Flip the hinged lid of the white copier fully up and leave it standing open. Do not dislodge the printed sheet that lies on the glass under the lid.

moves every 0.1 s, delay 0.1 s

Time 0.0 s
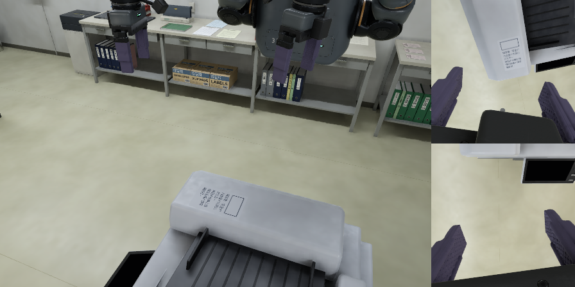C536 R450575440502600497481498402094e507502491 L541568409494600502428497430094e608500456

hold
B499499503
B496496510
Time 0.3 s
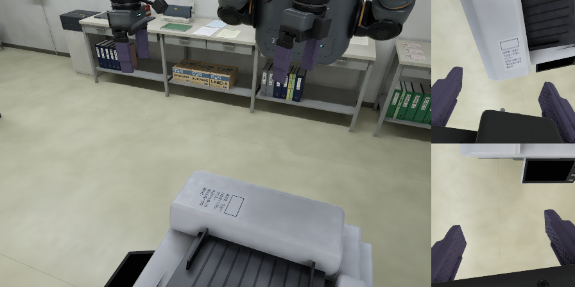C536 R450575440502600497481498402094e507502491 L541568409494600502428497430094e608500456

B493493520
B489489530
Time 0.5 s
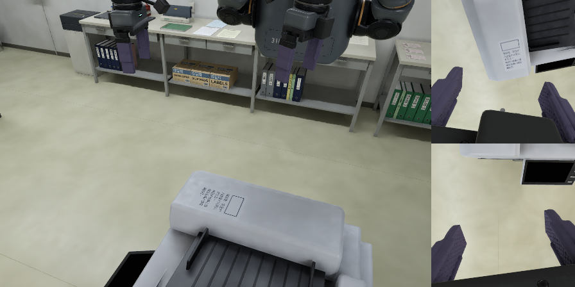C536 R451575439502600498483498401094e508502491 L543568410494600502430497429094e609500457

B485485540
B482481548
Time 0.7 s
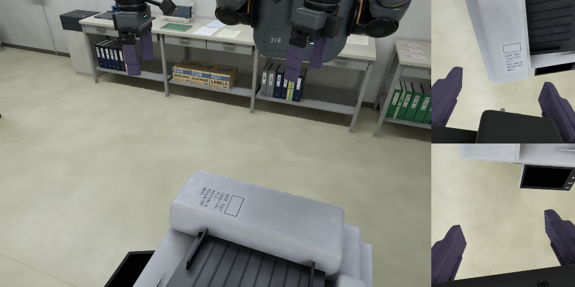C536 R455575436502600498489498401094e508502491 L548568411493600502434497425094e611500462

B480478556
B478476562
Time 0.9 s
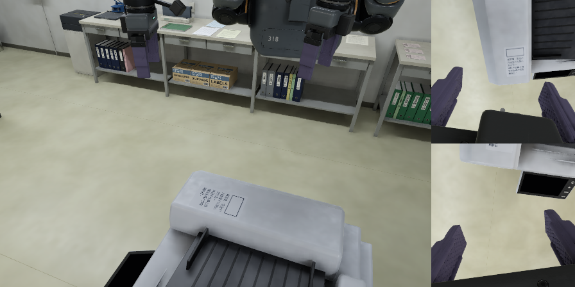C536 R461575432502600498497498400094e509502491 L555568415493600501440497420094e614500469

B477474568
B475472572
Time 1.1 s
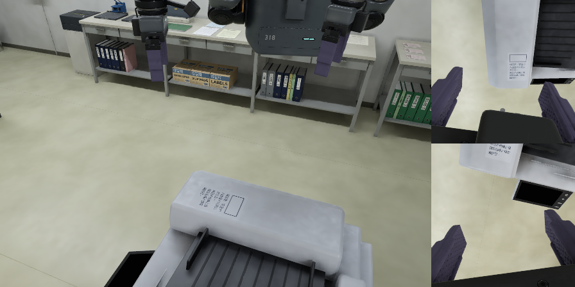C536 R469575428502600498507498400094e511502491 L564568420493600501448497415094e617500480

B474471575
B473470577
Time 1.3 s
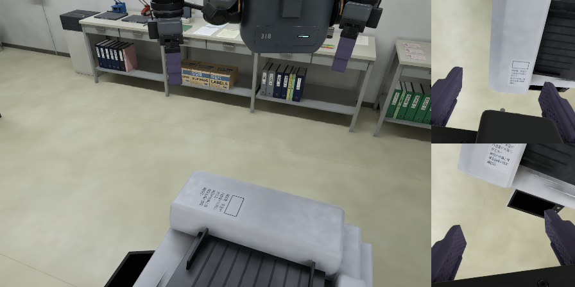C536 R478575423502600498518498402094e513502492 L574568427493600500458497409094e620500492

B473470578
B474470577
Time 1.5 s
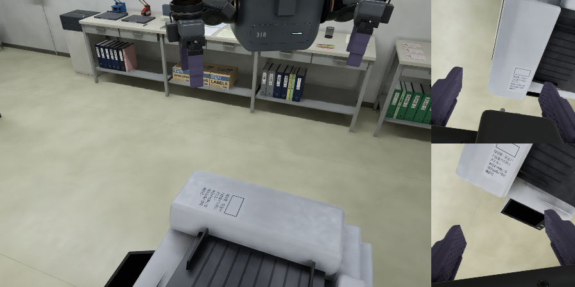C536 R488575420502600499530498405094e514502492 L583568435493600499470497405094e621500505

B474471575
B475472572
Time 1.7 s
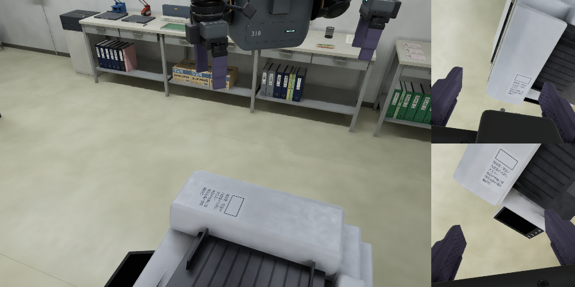C536 R499575418503600499541498409094e516502493 L591568445493600498481497402094e620500519

B477474567
B479477561
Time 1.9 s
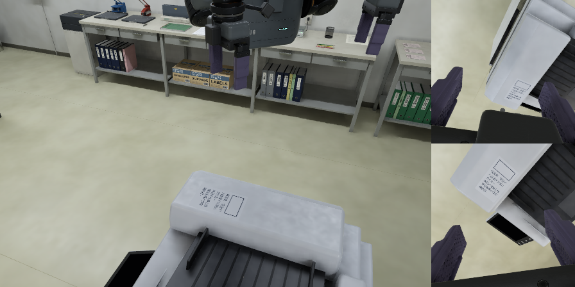C536 R509575418503600499551498414094e518502494 L598568454494600497492497400094e618500531

B481480554
B483482547
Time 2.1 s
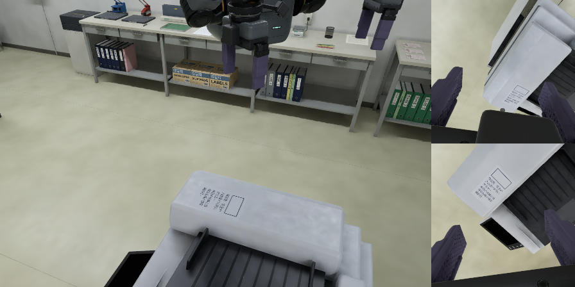C536 R517575418503600500559498419094e519502495 L602568463494600497502497400094e615500542

B486485538
B490489528
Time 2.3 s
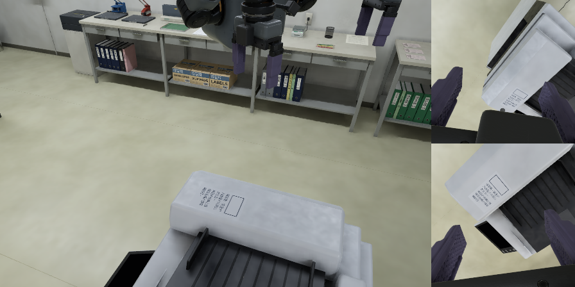C536 R523575419503600500564498423094e520502495 L605568469494600496508497400094e612500550

B494493519
B497497509
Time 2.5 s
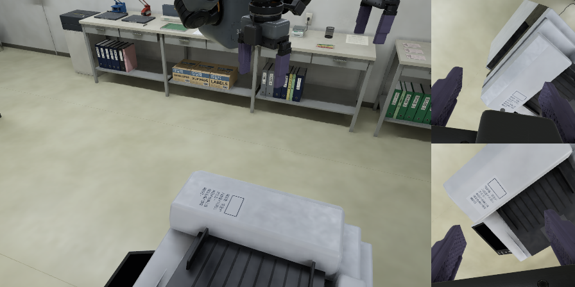C536 R526575419503600500567498426094e520502496 L606568473494600496512497401094e610500554

hold
hold
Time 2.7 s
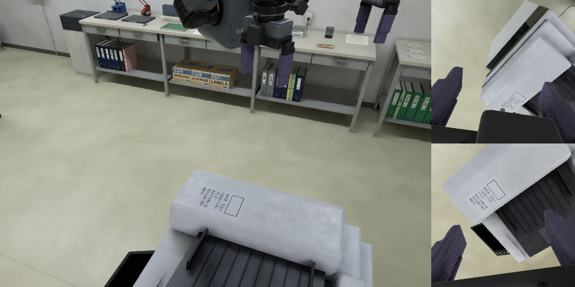C536 R527575419503600500568498427094e521502496 L607568474494600496513497401094e609500556

hold
hold
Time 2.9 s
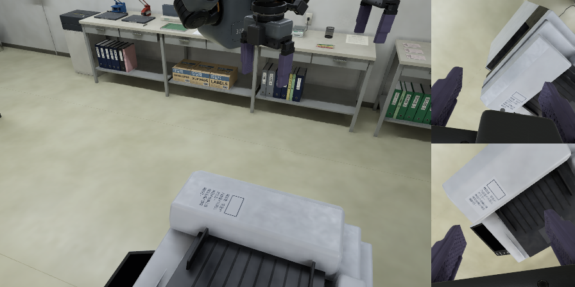C536 R527575419503600500568498426094e521502496 L607568473494600496513497401094e609500556

R500501500 L500501500
R500504500e500504500 L500504500e500504500
R500510500e500510500 L500510500e500510500
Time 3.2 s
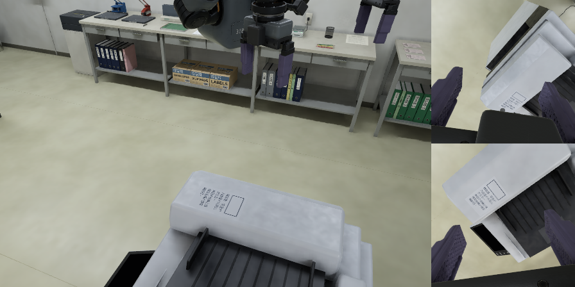C536 R527575419503600500568498426094e521502496 L607568473494600496513497401094e609500556

R500516500e500517500 L500516500e500517500
R500521500e501521500 L500521500e501520500
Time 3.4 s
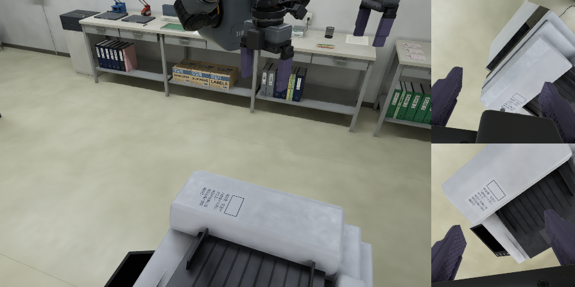C536 R527578419503600500568498426094e521504496 L607571473494600496513497401094e609502556

R500526500e503522500 L500526500e503522500
R500524500e502521500 L500524500e503521500
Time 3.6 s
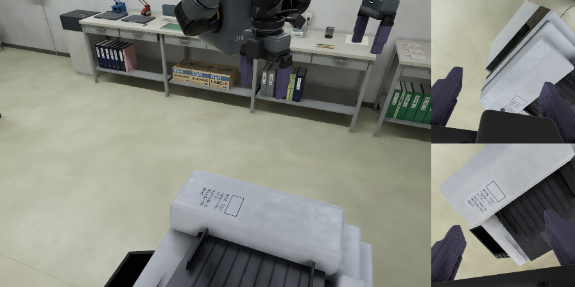C536 R527583419503600500568498427094e521509496 L607576473494600496513497401094e610506556

R500520500e500519500 L500520500e501520500
R500518500e500519501 L500518500e500519501
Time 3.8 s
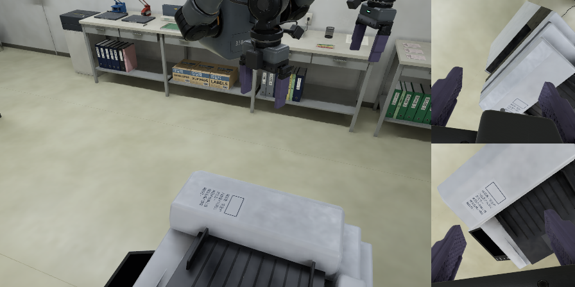C536 R527589419503600500568498426094e522514496 L607582473494600496513497401094e610511556

R500519501e500520500 L500519500e500519501
R500519500e500520500 L500519500e499519500
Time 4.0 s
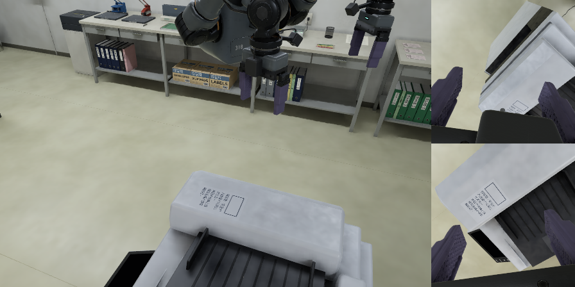C536 R527593419503600500568498426094e521518496 L607586473494600496513497401094e610515556

R500519500e500519500 L499519500e500519500
R499519500e500519500 L499519500e500519500
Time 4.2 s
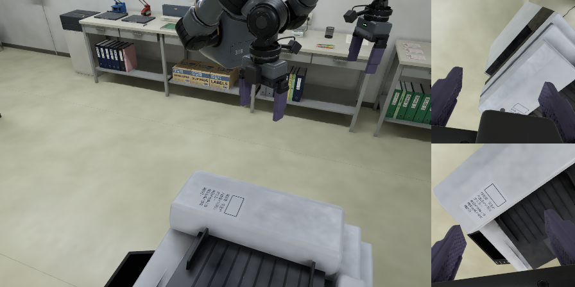C536 R528597419503600500568498426094e522522496 L607590473494600496513497401094e610520556

R500519500e500519500 L500519501e500519500
R500519500e499519500 L500519500e500519500
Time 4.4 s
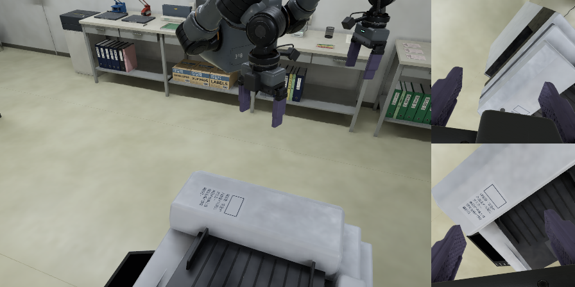C536 R527602419503600500568498426094e522527496 L607595473494600496513497401094e610524556

R500518500e499519500 L500518500e500519500
R500519500e500520500 L500519500e500520500
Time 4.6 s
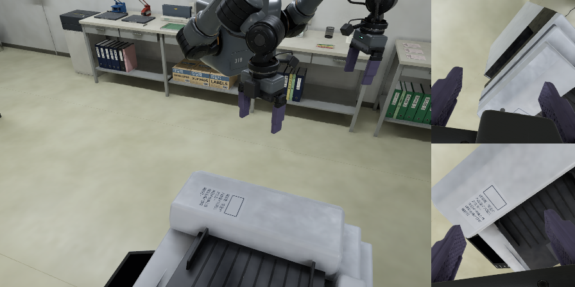C536 R527606419503600500568498426094e522531496 L607599473494600496513497401094e610528556

R500520500e500520500 L500520500e500520500
R500518500e499519500 L500518500e498519500
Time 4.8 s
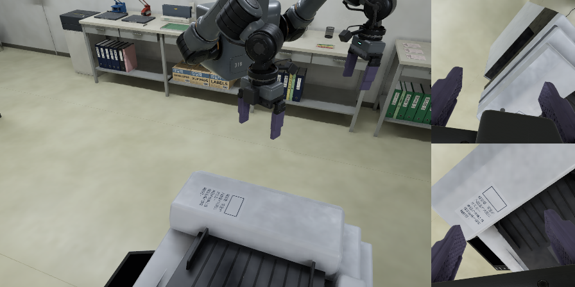C536 R527610419503600500568498426094e522535496 L607603474494600496513497401094e610533556

R500512500e496516501 L500512500e496517501
R500506500e497509500 L500506500e497510501
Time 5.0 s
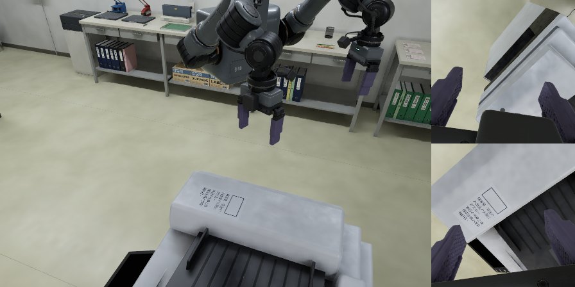C536 R527614419503600500568498426094e521540496 L607607474494600496513497401094e610537556

hold
hold
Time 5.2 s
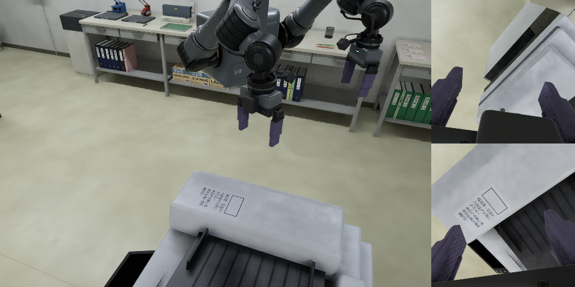C536 R527615419503600500568498426094e520542496 L607608474494600496513497401094e609540556

hold
hold
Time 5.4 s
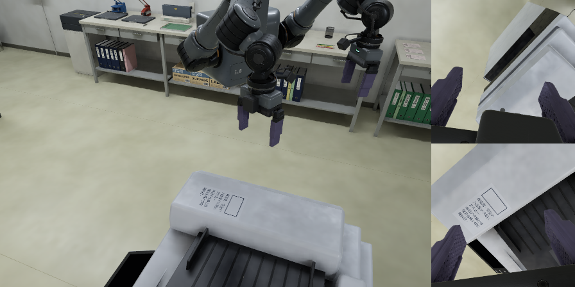C536 R527615419503600500568498426094e520542496 L607608474494600496513497401094e609540556

R492503503499504497460e499495507
R484507506498507495460e497490513
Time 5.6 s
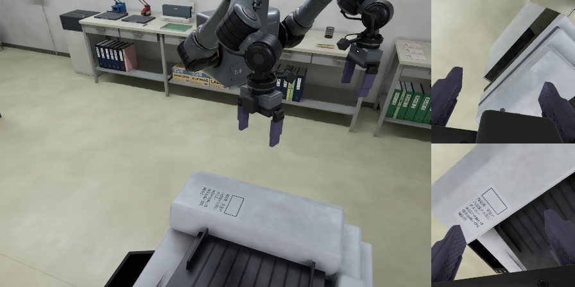C536 R527615419504600500567497426094e521542496 L607608474494600496513497401094e609540556

R475512510497511492460e498490515
R470515512497514490460e499492513
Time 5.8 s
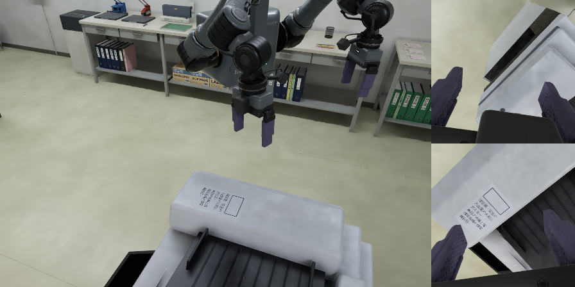C536 R523617421509600497562493422084e520540499 L607608474494600496513497401094e609540556

R467516513497514490460e497493509
R466517513496514490460
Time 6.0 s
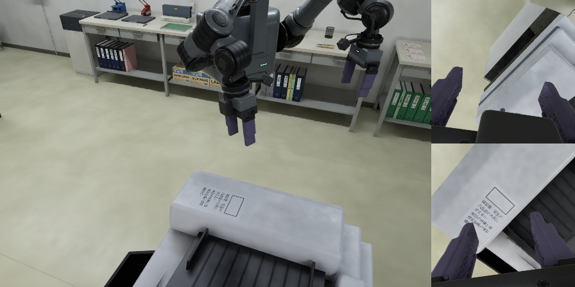C536 R515621424516598493552486415056e520538502 L607608474494600496513497401094e609540556

R467518513496515489460 L500500500
R466520512497515489466
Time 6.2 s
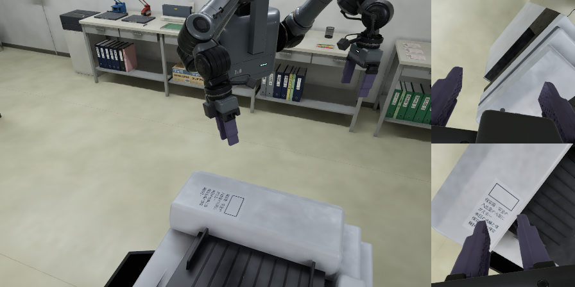C536 R508624427523597488540479411027e519537503 L607608474494600496513497401094e609540556

R466520512497514489500e486498489
R466521512497514489500e482498487
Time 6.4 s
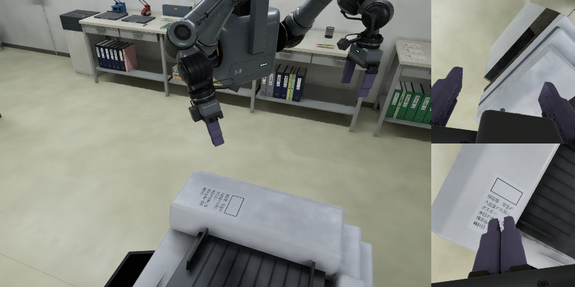C536 R500629430530594483528474408000e516535502 L607608474494600496513497401094e609540556

R465523512497514489500
R465524512497514489500
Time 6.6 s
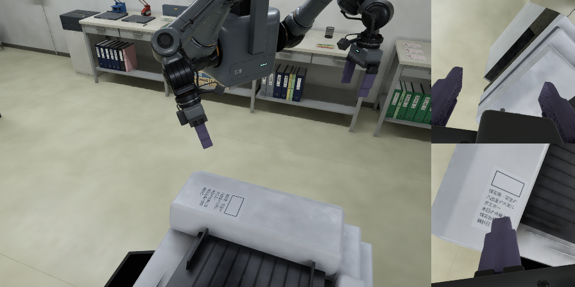C536 R492634432536590477515470406000e512535499 L607608474494600496513497401094e609540556

R465525512497514489500
R465527513498514489500
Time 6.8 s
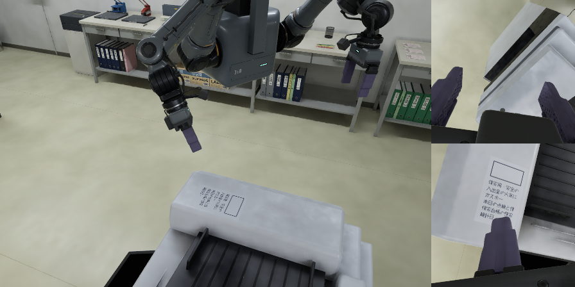C536 R485639435541586470502466406000e504535495 L607608474494600496513497401094e609540556

R464529513498514488500
R464532512497514488500e435513474
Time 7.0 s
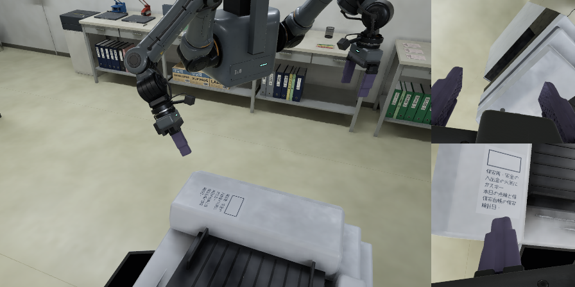C536 R477645438545582464489465407000e494536489 L607608474494600496513497401094e609540556

R464534511497513488500e424517480
R465536511498513488500e421526485
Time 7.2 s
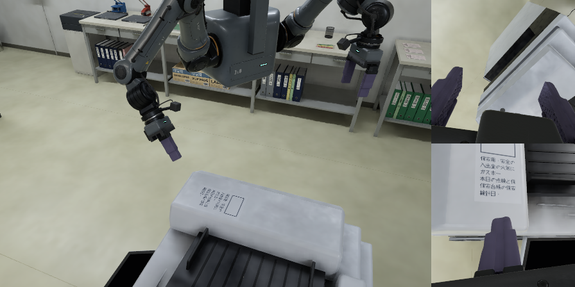C536 R468653441548576457475465410000e480538483 L607608474494600496513497401094e609540556

R467538510498512487500
R470540510497511487500
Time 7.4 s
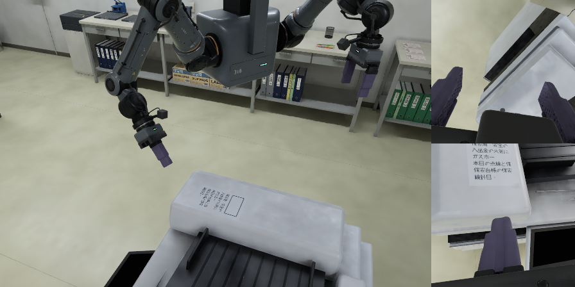C536 R461661443551571451463467413000e462544480 L607608474494600496513497401094e609540556

R472543508497510487500
R475545507498508487500
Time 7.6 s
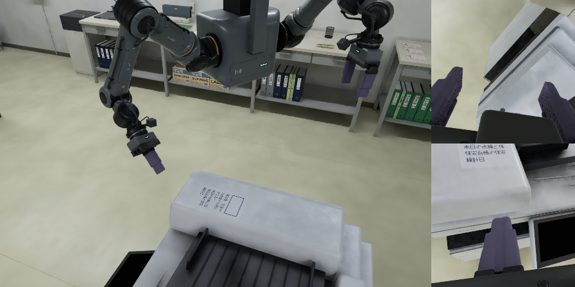C536 R454670445554564445453469417000e445554477 L607608474494600496513497401094e609540556

R479546505498507487500
R483548503497506486500
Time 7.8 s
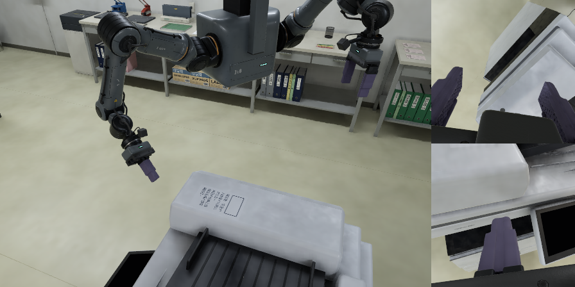C536 R449680446557558441446473421000e431567478 L607608474494600496513497401094e609540556

R489550501497504485500
R495551498497502485500
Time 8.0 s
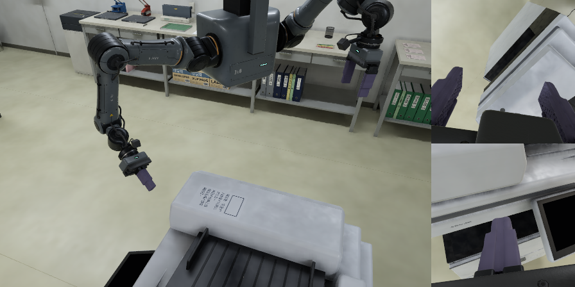C536 R445691447561549438440477423000e420582481 L607608474494600496513497401094e609540556

R502549494496501484500
R509546492496500483500
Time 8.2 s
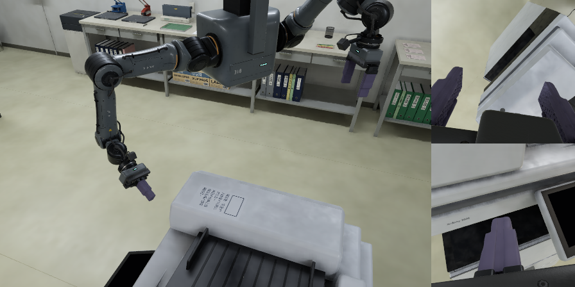C536 R445703446566540436437483424000e412599487 L607608474494600496513497401094e609540556

R513540491496498484500e492572535
R514531489496498486500e500564533
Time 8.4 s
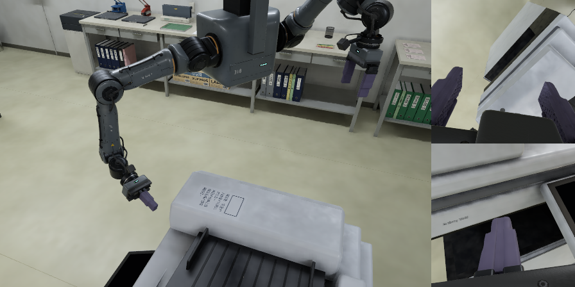C536 R447712444571528436436489424000e407616494 L607608474494600496513497401094e609540556

R511523490497499489500
R511515492498499492500
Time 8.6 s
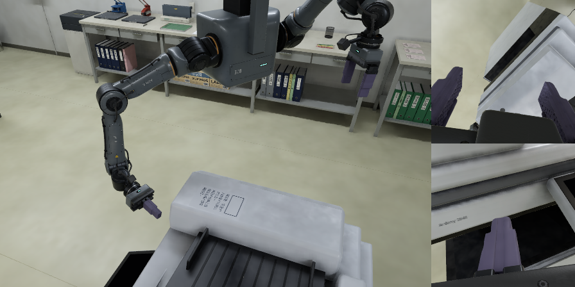C536 R450719442574519436436493423000e407631502 L607608474494600496513497401094e609540556

R506507495498500496500
R501502498
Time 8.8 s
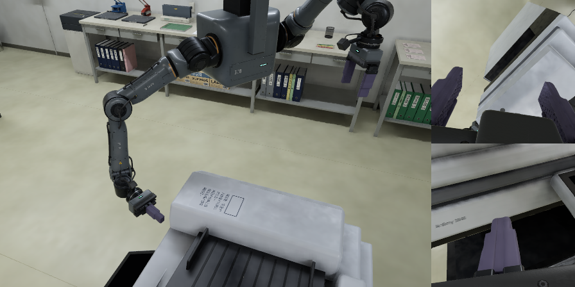C536 R452721440576514436436496423000e410640506 L607608474494600496513497401094e609540556

R499501500500500500500
R500500500
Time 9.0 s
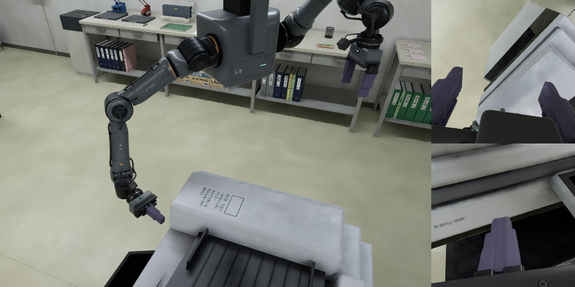C536 R452722440576513436436495423000e410642506 L607608474494600496513497401094e609540556

R503500500
R517501495501499500500
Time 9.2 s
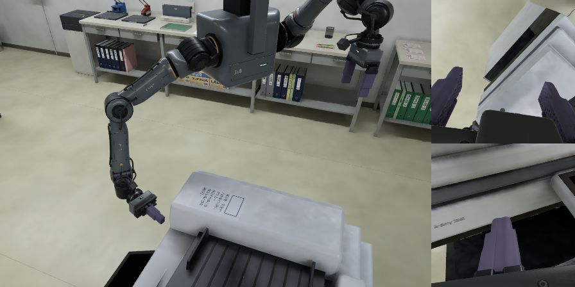C536 R453722440576513436436495423000e410642506 L607608474494600496513497401094e609540556

R531502490
R532503486
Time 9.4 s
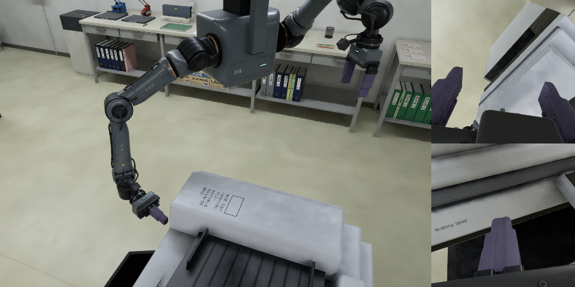C536 R457722438576513437437496423000e411642505 L607608474494600496513497401094e609540556

R526505486
R519504488
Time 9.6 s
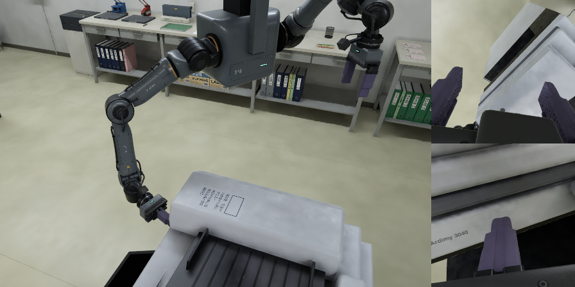C536 R464723435576513437437496423000e412642503 L607608474494600496513497401094e609540556

R515502491
R510499494
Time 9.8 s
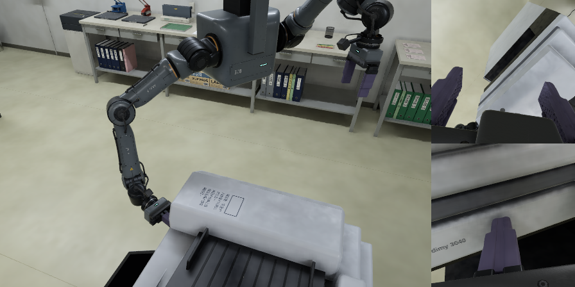C536 R468724433576513437437496423000e413643502 L607608474494600496513497401094e609540556

R506496497
R504490498e495491500
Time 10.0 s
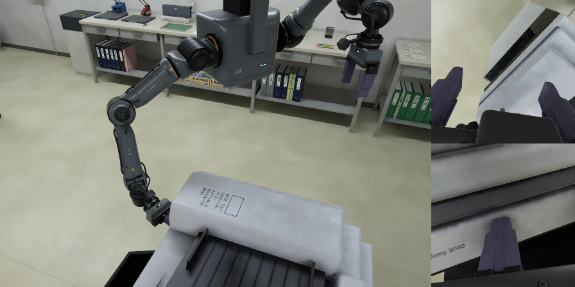C536 R470724432576514437437496423000e414643501 L606608474494600496513497401094e609540556

R504482497e492485500
R504474497
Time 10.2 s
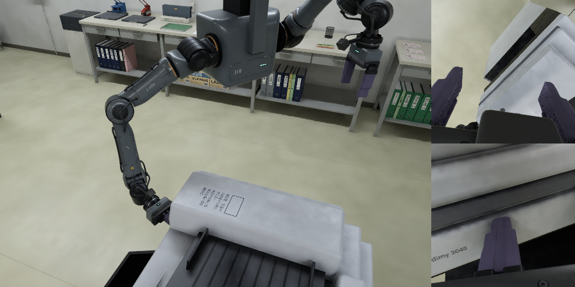C536 R470722432576515437437496423000e413642501 L606608474494600496513497401094e609540556

R504469496
R505458495
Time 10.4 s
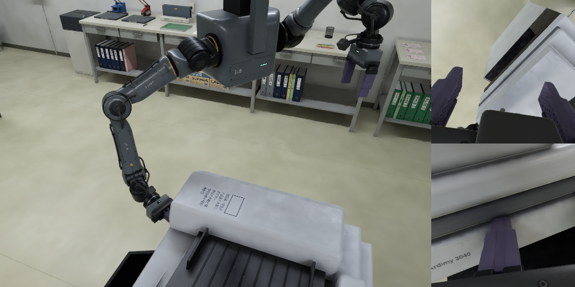C536 R470719432575517437436497423000e411637500 L607608474494600496513497401094e609540556

R506459495
R508477494
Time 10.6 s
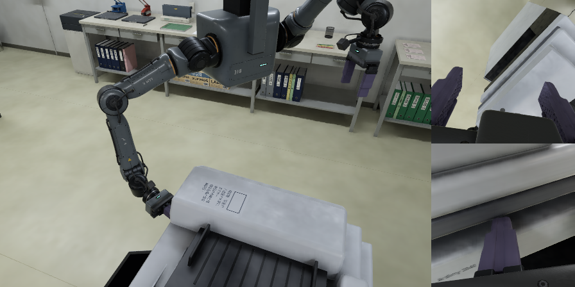C536 R470712432575518437436496423000e409630498 L607608474494600496513497401094e609540556

R510496493
R513501492
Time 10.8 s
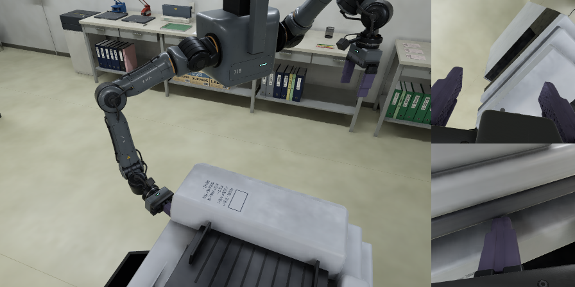C536 R470711432576517437436496423000e409627496 L606608474494600496513497401094e609540556

R512499493
R507488496
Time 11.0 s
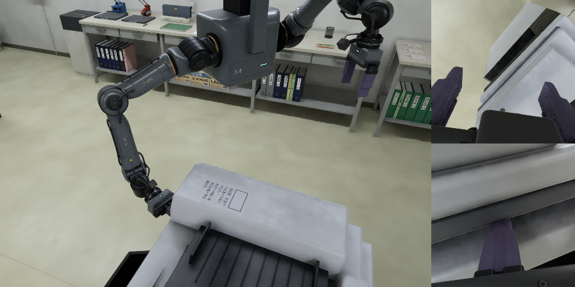C536 R473711430576515437437496423000e410630497 L607608474494600496513497401094e609539556

R506475497
R508458495
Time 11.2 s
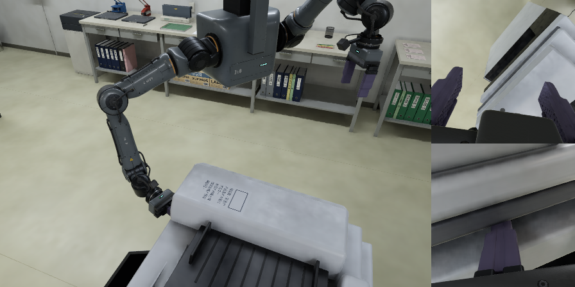C536 R473710430576517437436497423000e410629497 L607608474494600496513497401094e609540556

R509447495
R512441493
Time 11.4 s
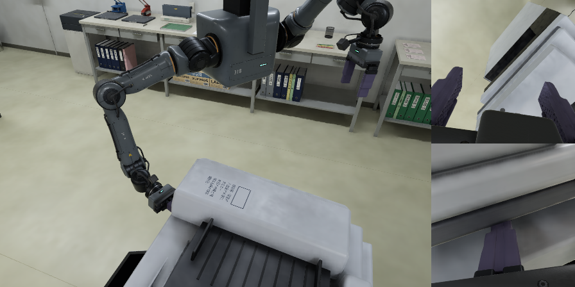C536 R474703430575517437436497423000e409623494 L607608474494600496513497401094e609540556

R514438493
R517437491
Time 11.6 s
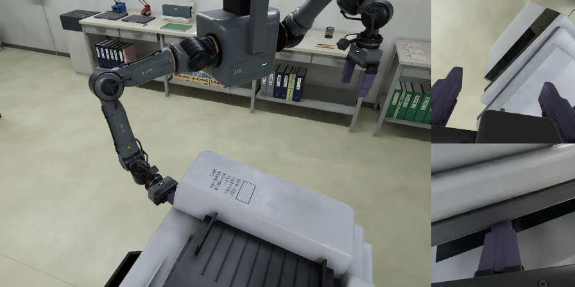C536 R475693430575517436436497423000e409612490 L607608474494600496513497401094e609540556

R520435490
R523435489497498497500
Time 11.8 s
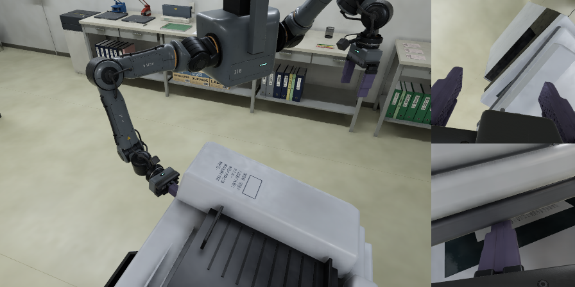C536 R478682429575519436436496423000e412601486 L606608474494600496513497401094e609540556

R525435488497498499500
R527436487498498500500e531441491
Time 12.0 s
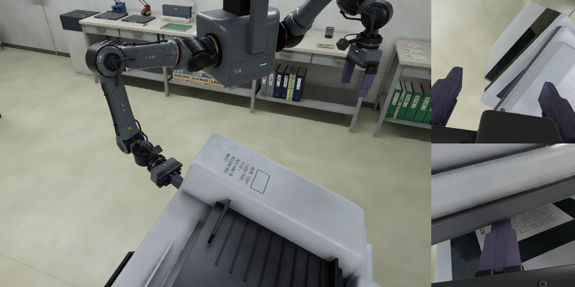C536 R481671428575520437436496423000e416589483 L606608474494600496513497401094e609540556

R529438486498498501500e540439492
R531439485499498503500e544438500
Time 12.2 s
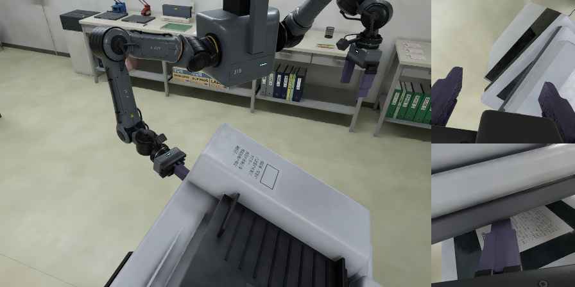C536 R485660426574524437436495423000e423575481 L606608474494600497513497401094e609540556

R532441484500498505500e555437506
R535442483500498505500e568440509
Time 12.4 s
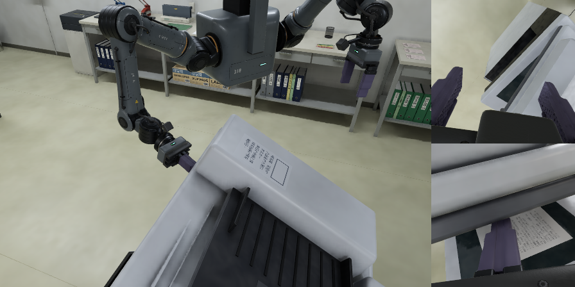C536 R489650424572530438437493423000e433561481 L606608474494600497513497401094e609539556

R537444482500499505500e575447514
R539446481500499505500e580456520
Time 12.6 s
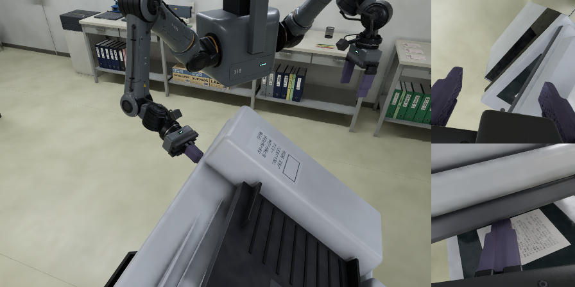C536 R495640422570536439438490422000e448547483 L606608474494600497513497401094e609540556

R540448481500499506500e584466525
R542450480501499506500e589479527
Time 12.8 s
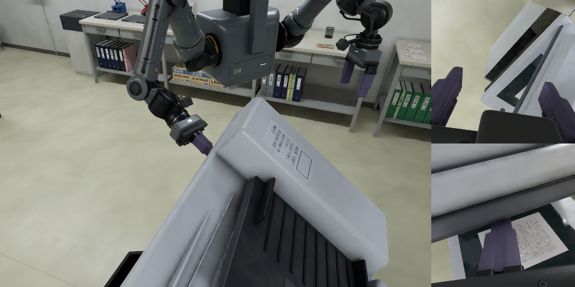C536 R501630420568543440439488422000e466537487 L606608474494600497513497401094e609540556

R544452479501499505500e581489529
R545455478500499505500e569498529
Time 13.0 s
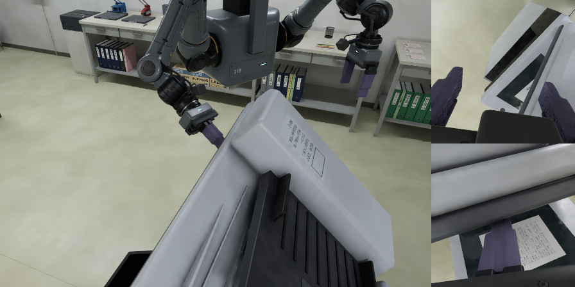C536 R508621417565549442440486421000e485531494 L606608474494600497513497401094e609539556

R547457477500499505500e559504526
R549459477500499504500e545506524
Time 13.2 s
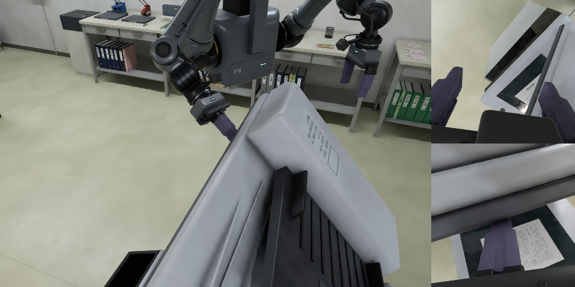C536 R515613414562553443441484421000e500530500 L606608474494600497513497401094e609540556

R550461477499499503500
R550465477499500502500
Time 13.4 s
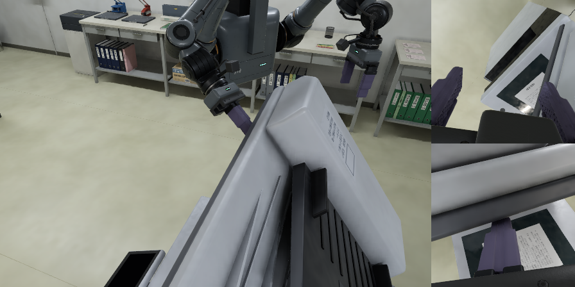C536 R524605411560557444442483420000e510531506 L606608474494600497513497401094e609540556

R550467477499500501500
R548471479499500500500e513505504
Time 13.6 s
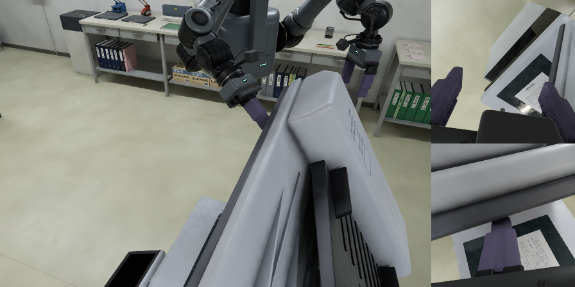C536 R533598407559559445442482420000e515532509 L606608474494600496513497401094e609540556

R547474479498500500500e506502501
R543478481
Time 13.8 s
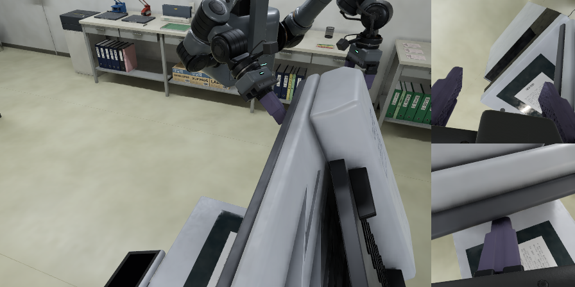C536 R541593403558560445443482420000e518533511 L606608474494600496513497401094e609540556

R539482483
R532486486
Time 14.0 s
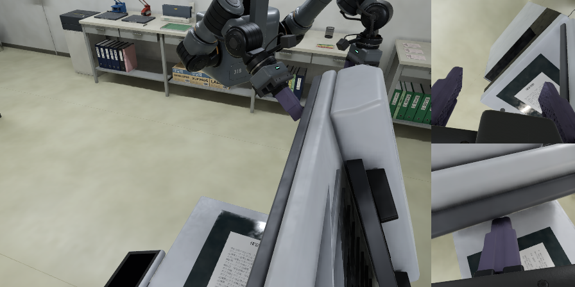C536 R549589401558560445443481420000e519533511 L606608474494600496513497401094e609539556

R526489488
R521492490
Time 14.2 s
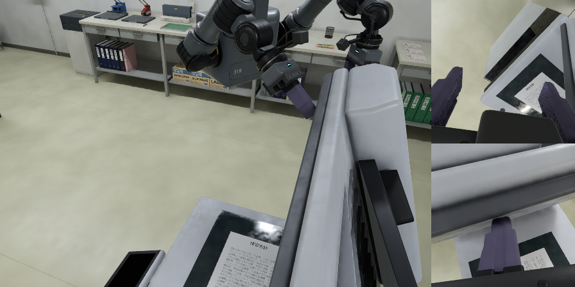C536 R554587399558560445443481420000e520534510 L606608474494600496513497401094e609540556

R517494491
R515495492e506506496
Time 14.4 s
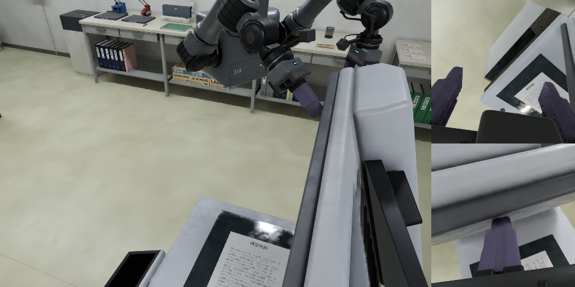C536 R556585398558560445443481420000e521535509 L606608474494600496513497401094e609540556

R513496493e506506496
R511497494
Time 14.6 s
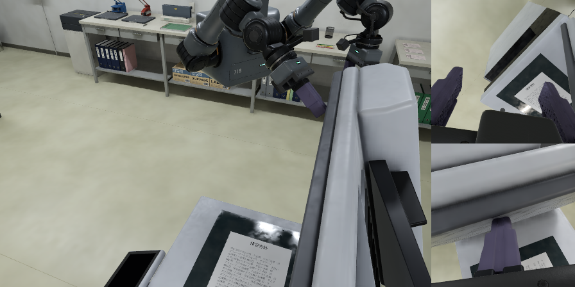C536 R558585397558560445443481420000e521535509 L606608474494600496513497401094e609540556

hold
hold
hold
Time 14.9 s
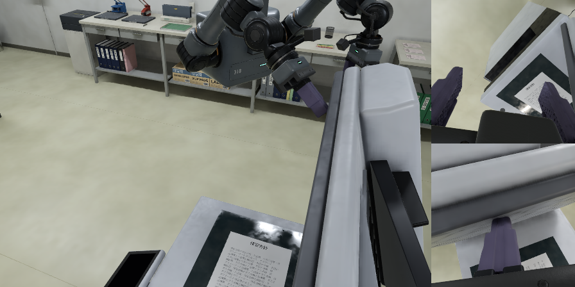C536 R558585397558560445443481420000e522536509 L606608474494600496513497401094e609540556

Re493497498
Re487493498
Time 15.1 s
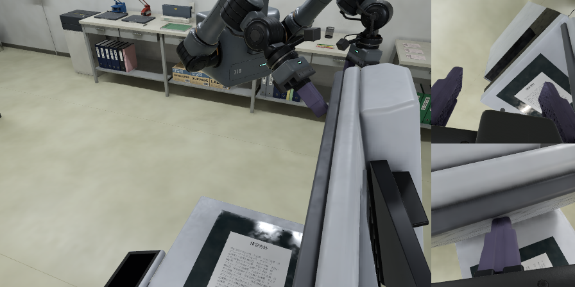C536 R558585397558560445443481420000e522536509 L606608474494600496513497401094e609540556

R504499497
R494500503498501499500
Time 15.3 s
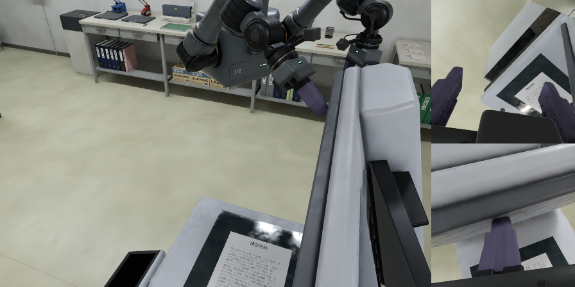C536 R558585397558560445443481420000e519534509 L606608474494600496513497401094e609540556

R480502510498502500540e493490515
R464506520498503502540e480482523
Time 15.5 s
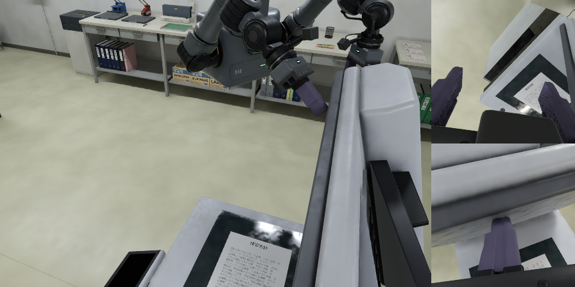C536 R556585398558559443443480421000e519533510 L607608473494600496513497401094e609540556

R457507526498503502540e479482528
R457507528498504503540e481485529
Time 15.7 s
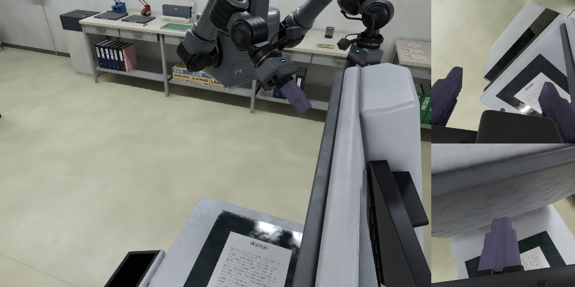C536 R547586403556559441441478422000e514529515 L607608474494600496513497401094e609540556

R460505526498504503540e481487528
R468504522499502502540e487492522
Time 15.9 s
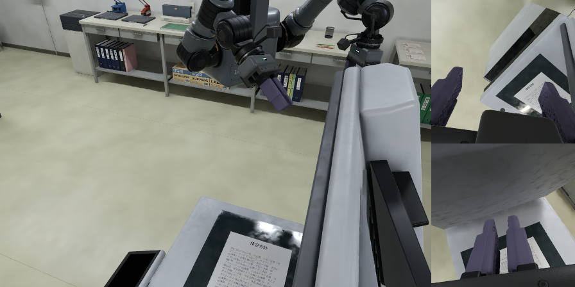C536 R537587409552558438439475425022e510526522 L607608474494600496513497401094e609540556

R478503515500501501540e494496514
R490501507500501501540e498498507
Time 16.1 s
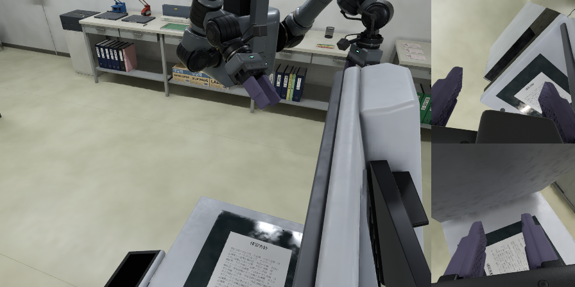C536 R531588414551558437438474426050e507524527 L607608474494600496513497401094e609540556

R498500501500500501536
hold
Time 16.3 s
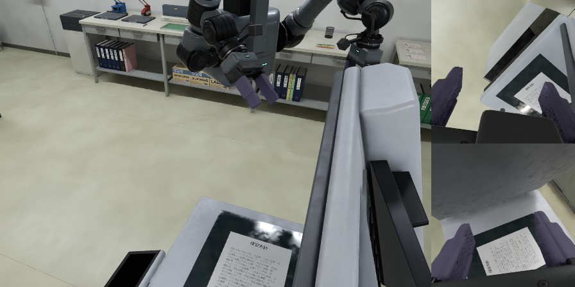C536 R529588415550559436438473426079e506523529 L607608474494600496513497401094e609540556

hold
hold
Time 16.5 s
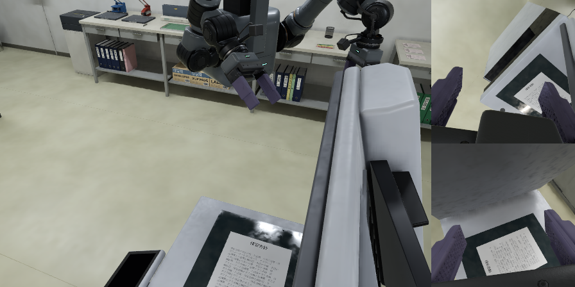C536 R530588415550559437438473426094e506523529 L607608474494600496513497401094e609540556

hold
hold
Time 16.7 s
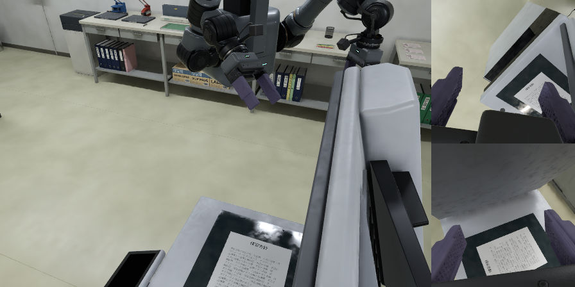C536 R530588415550559437438473426094e506523529 L607608474494600496513497401094e609540556

hold
hold
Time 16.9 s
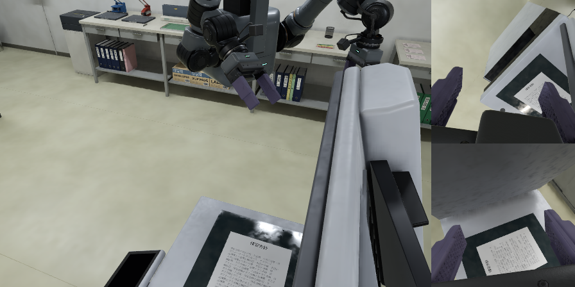C536 R530588415550559437438473426094e506523529 L607608474494600496513497401094e609540556

hold
hold
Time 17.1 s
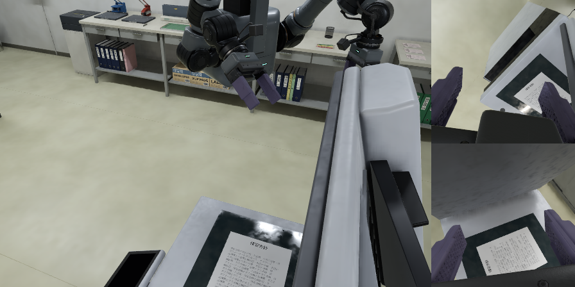C536 R530588415550559437438473426094e506523529 L607608474494600496513497401094e609540556

done
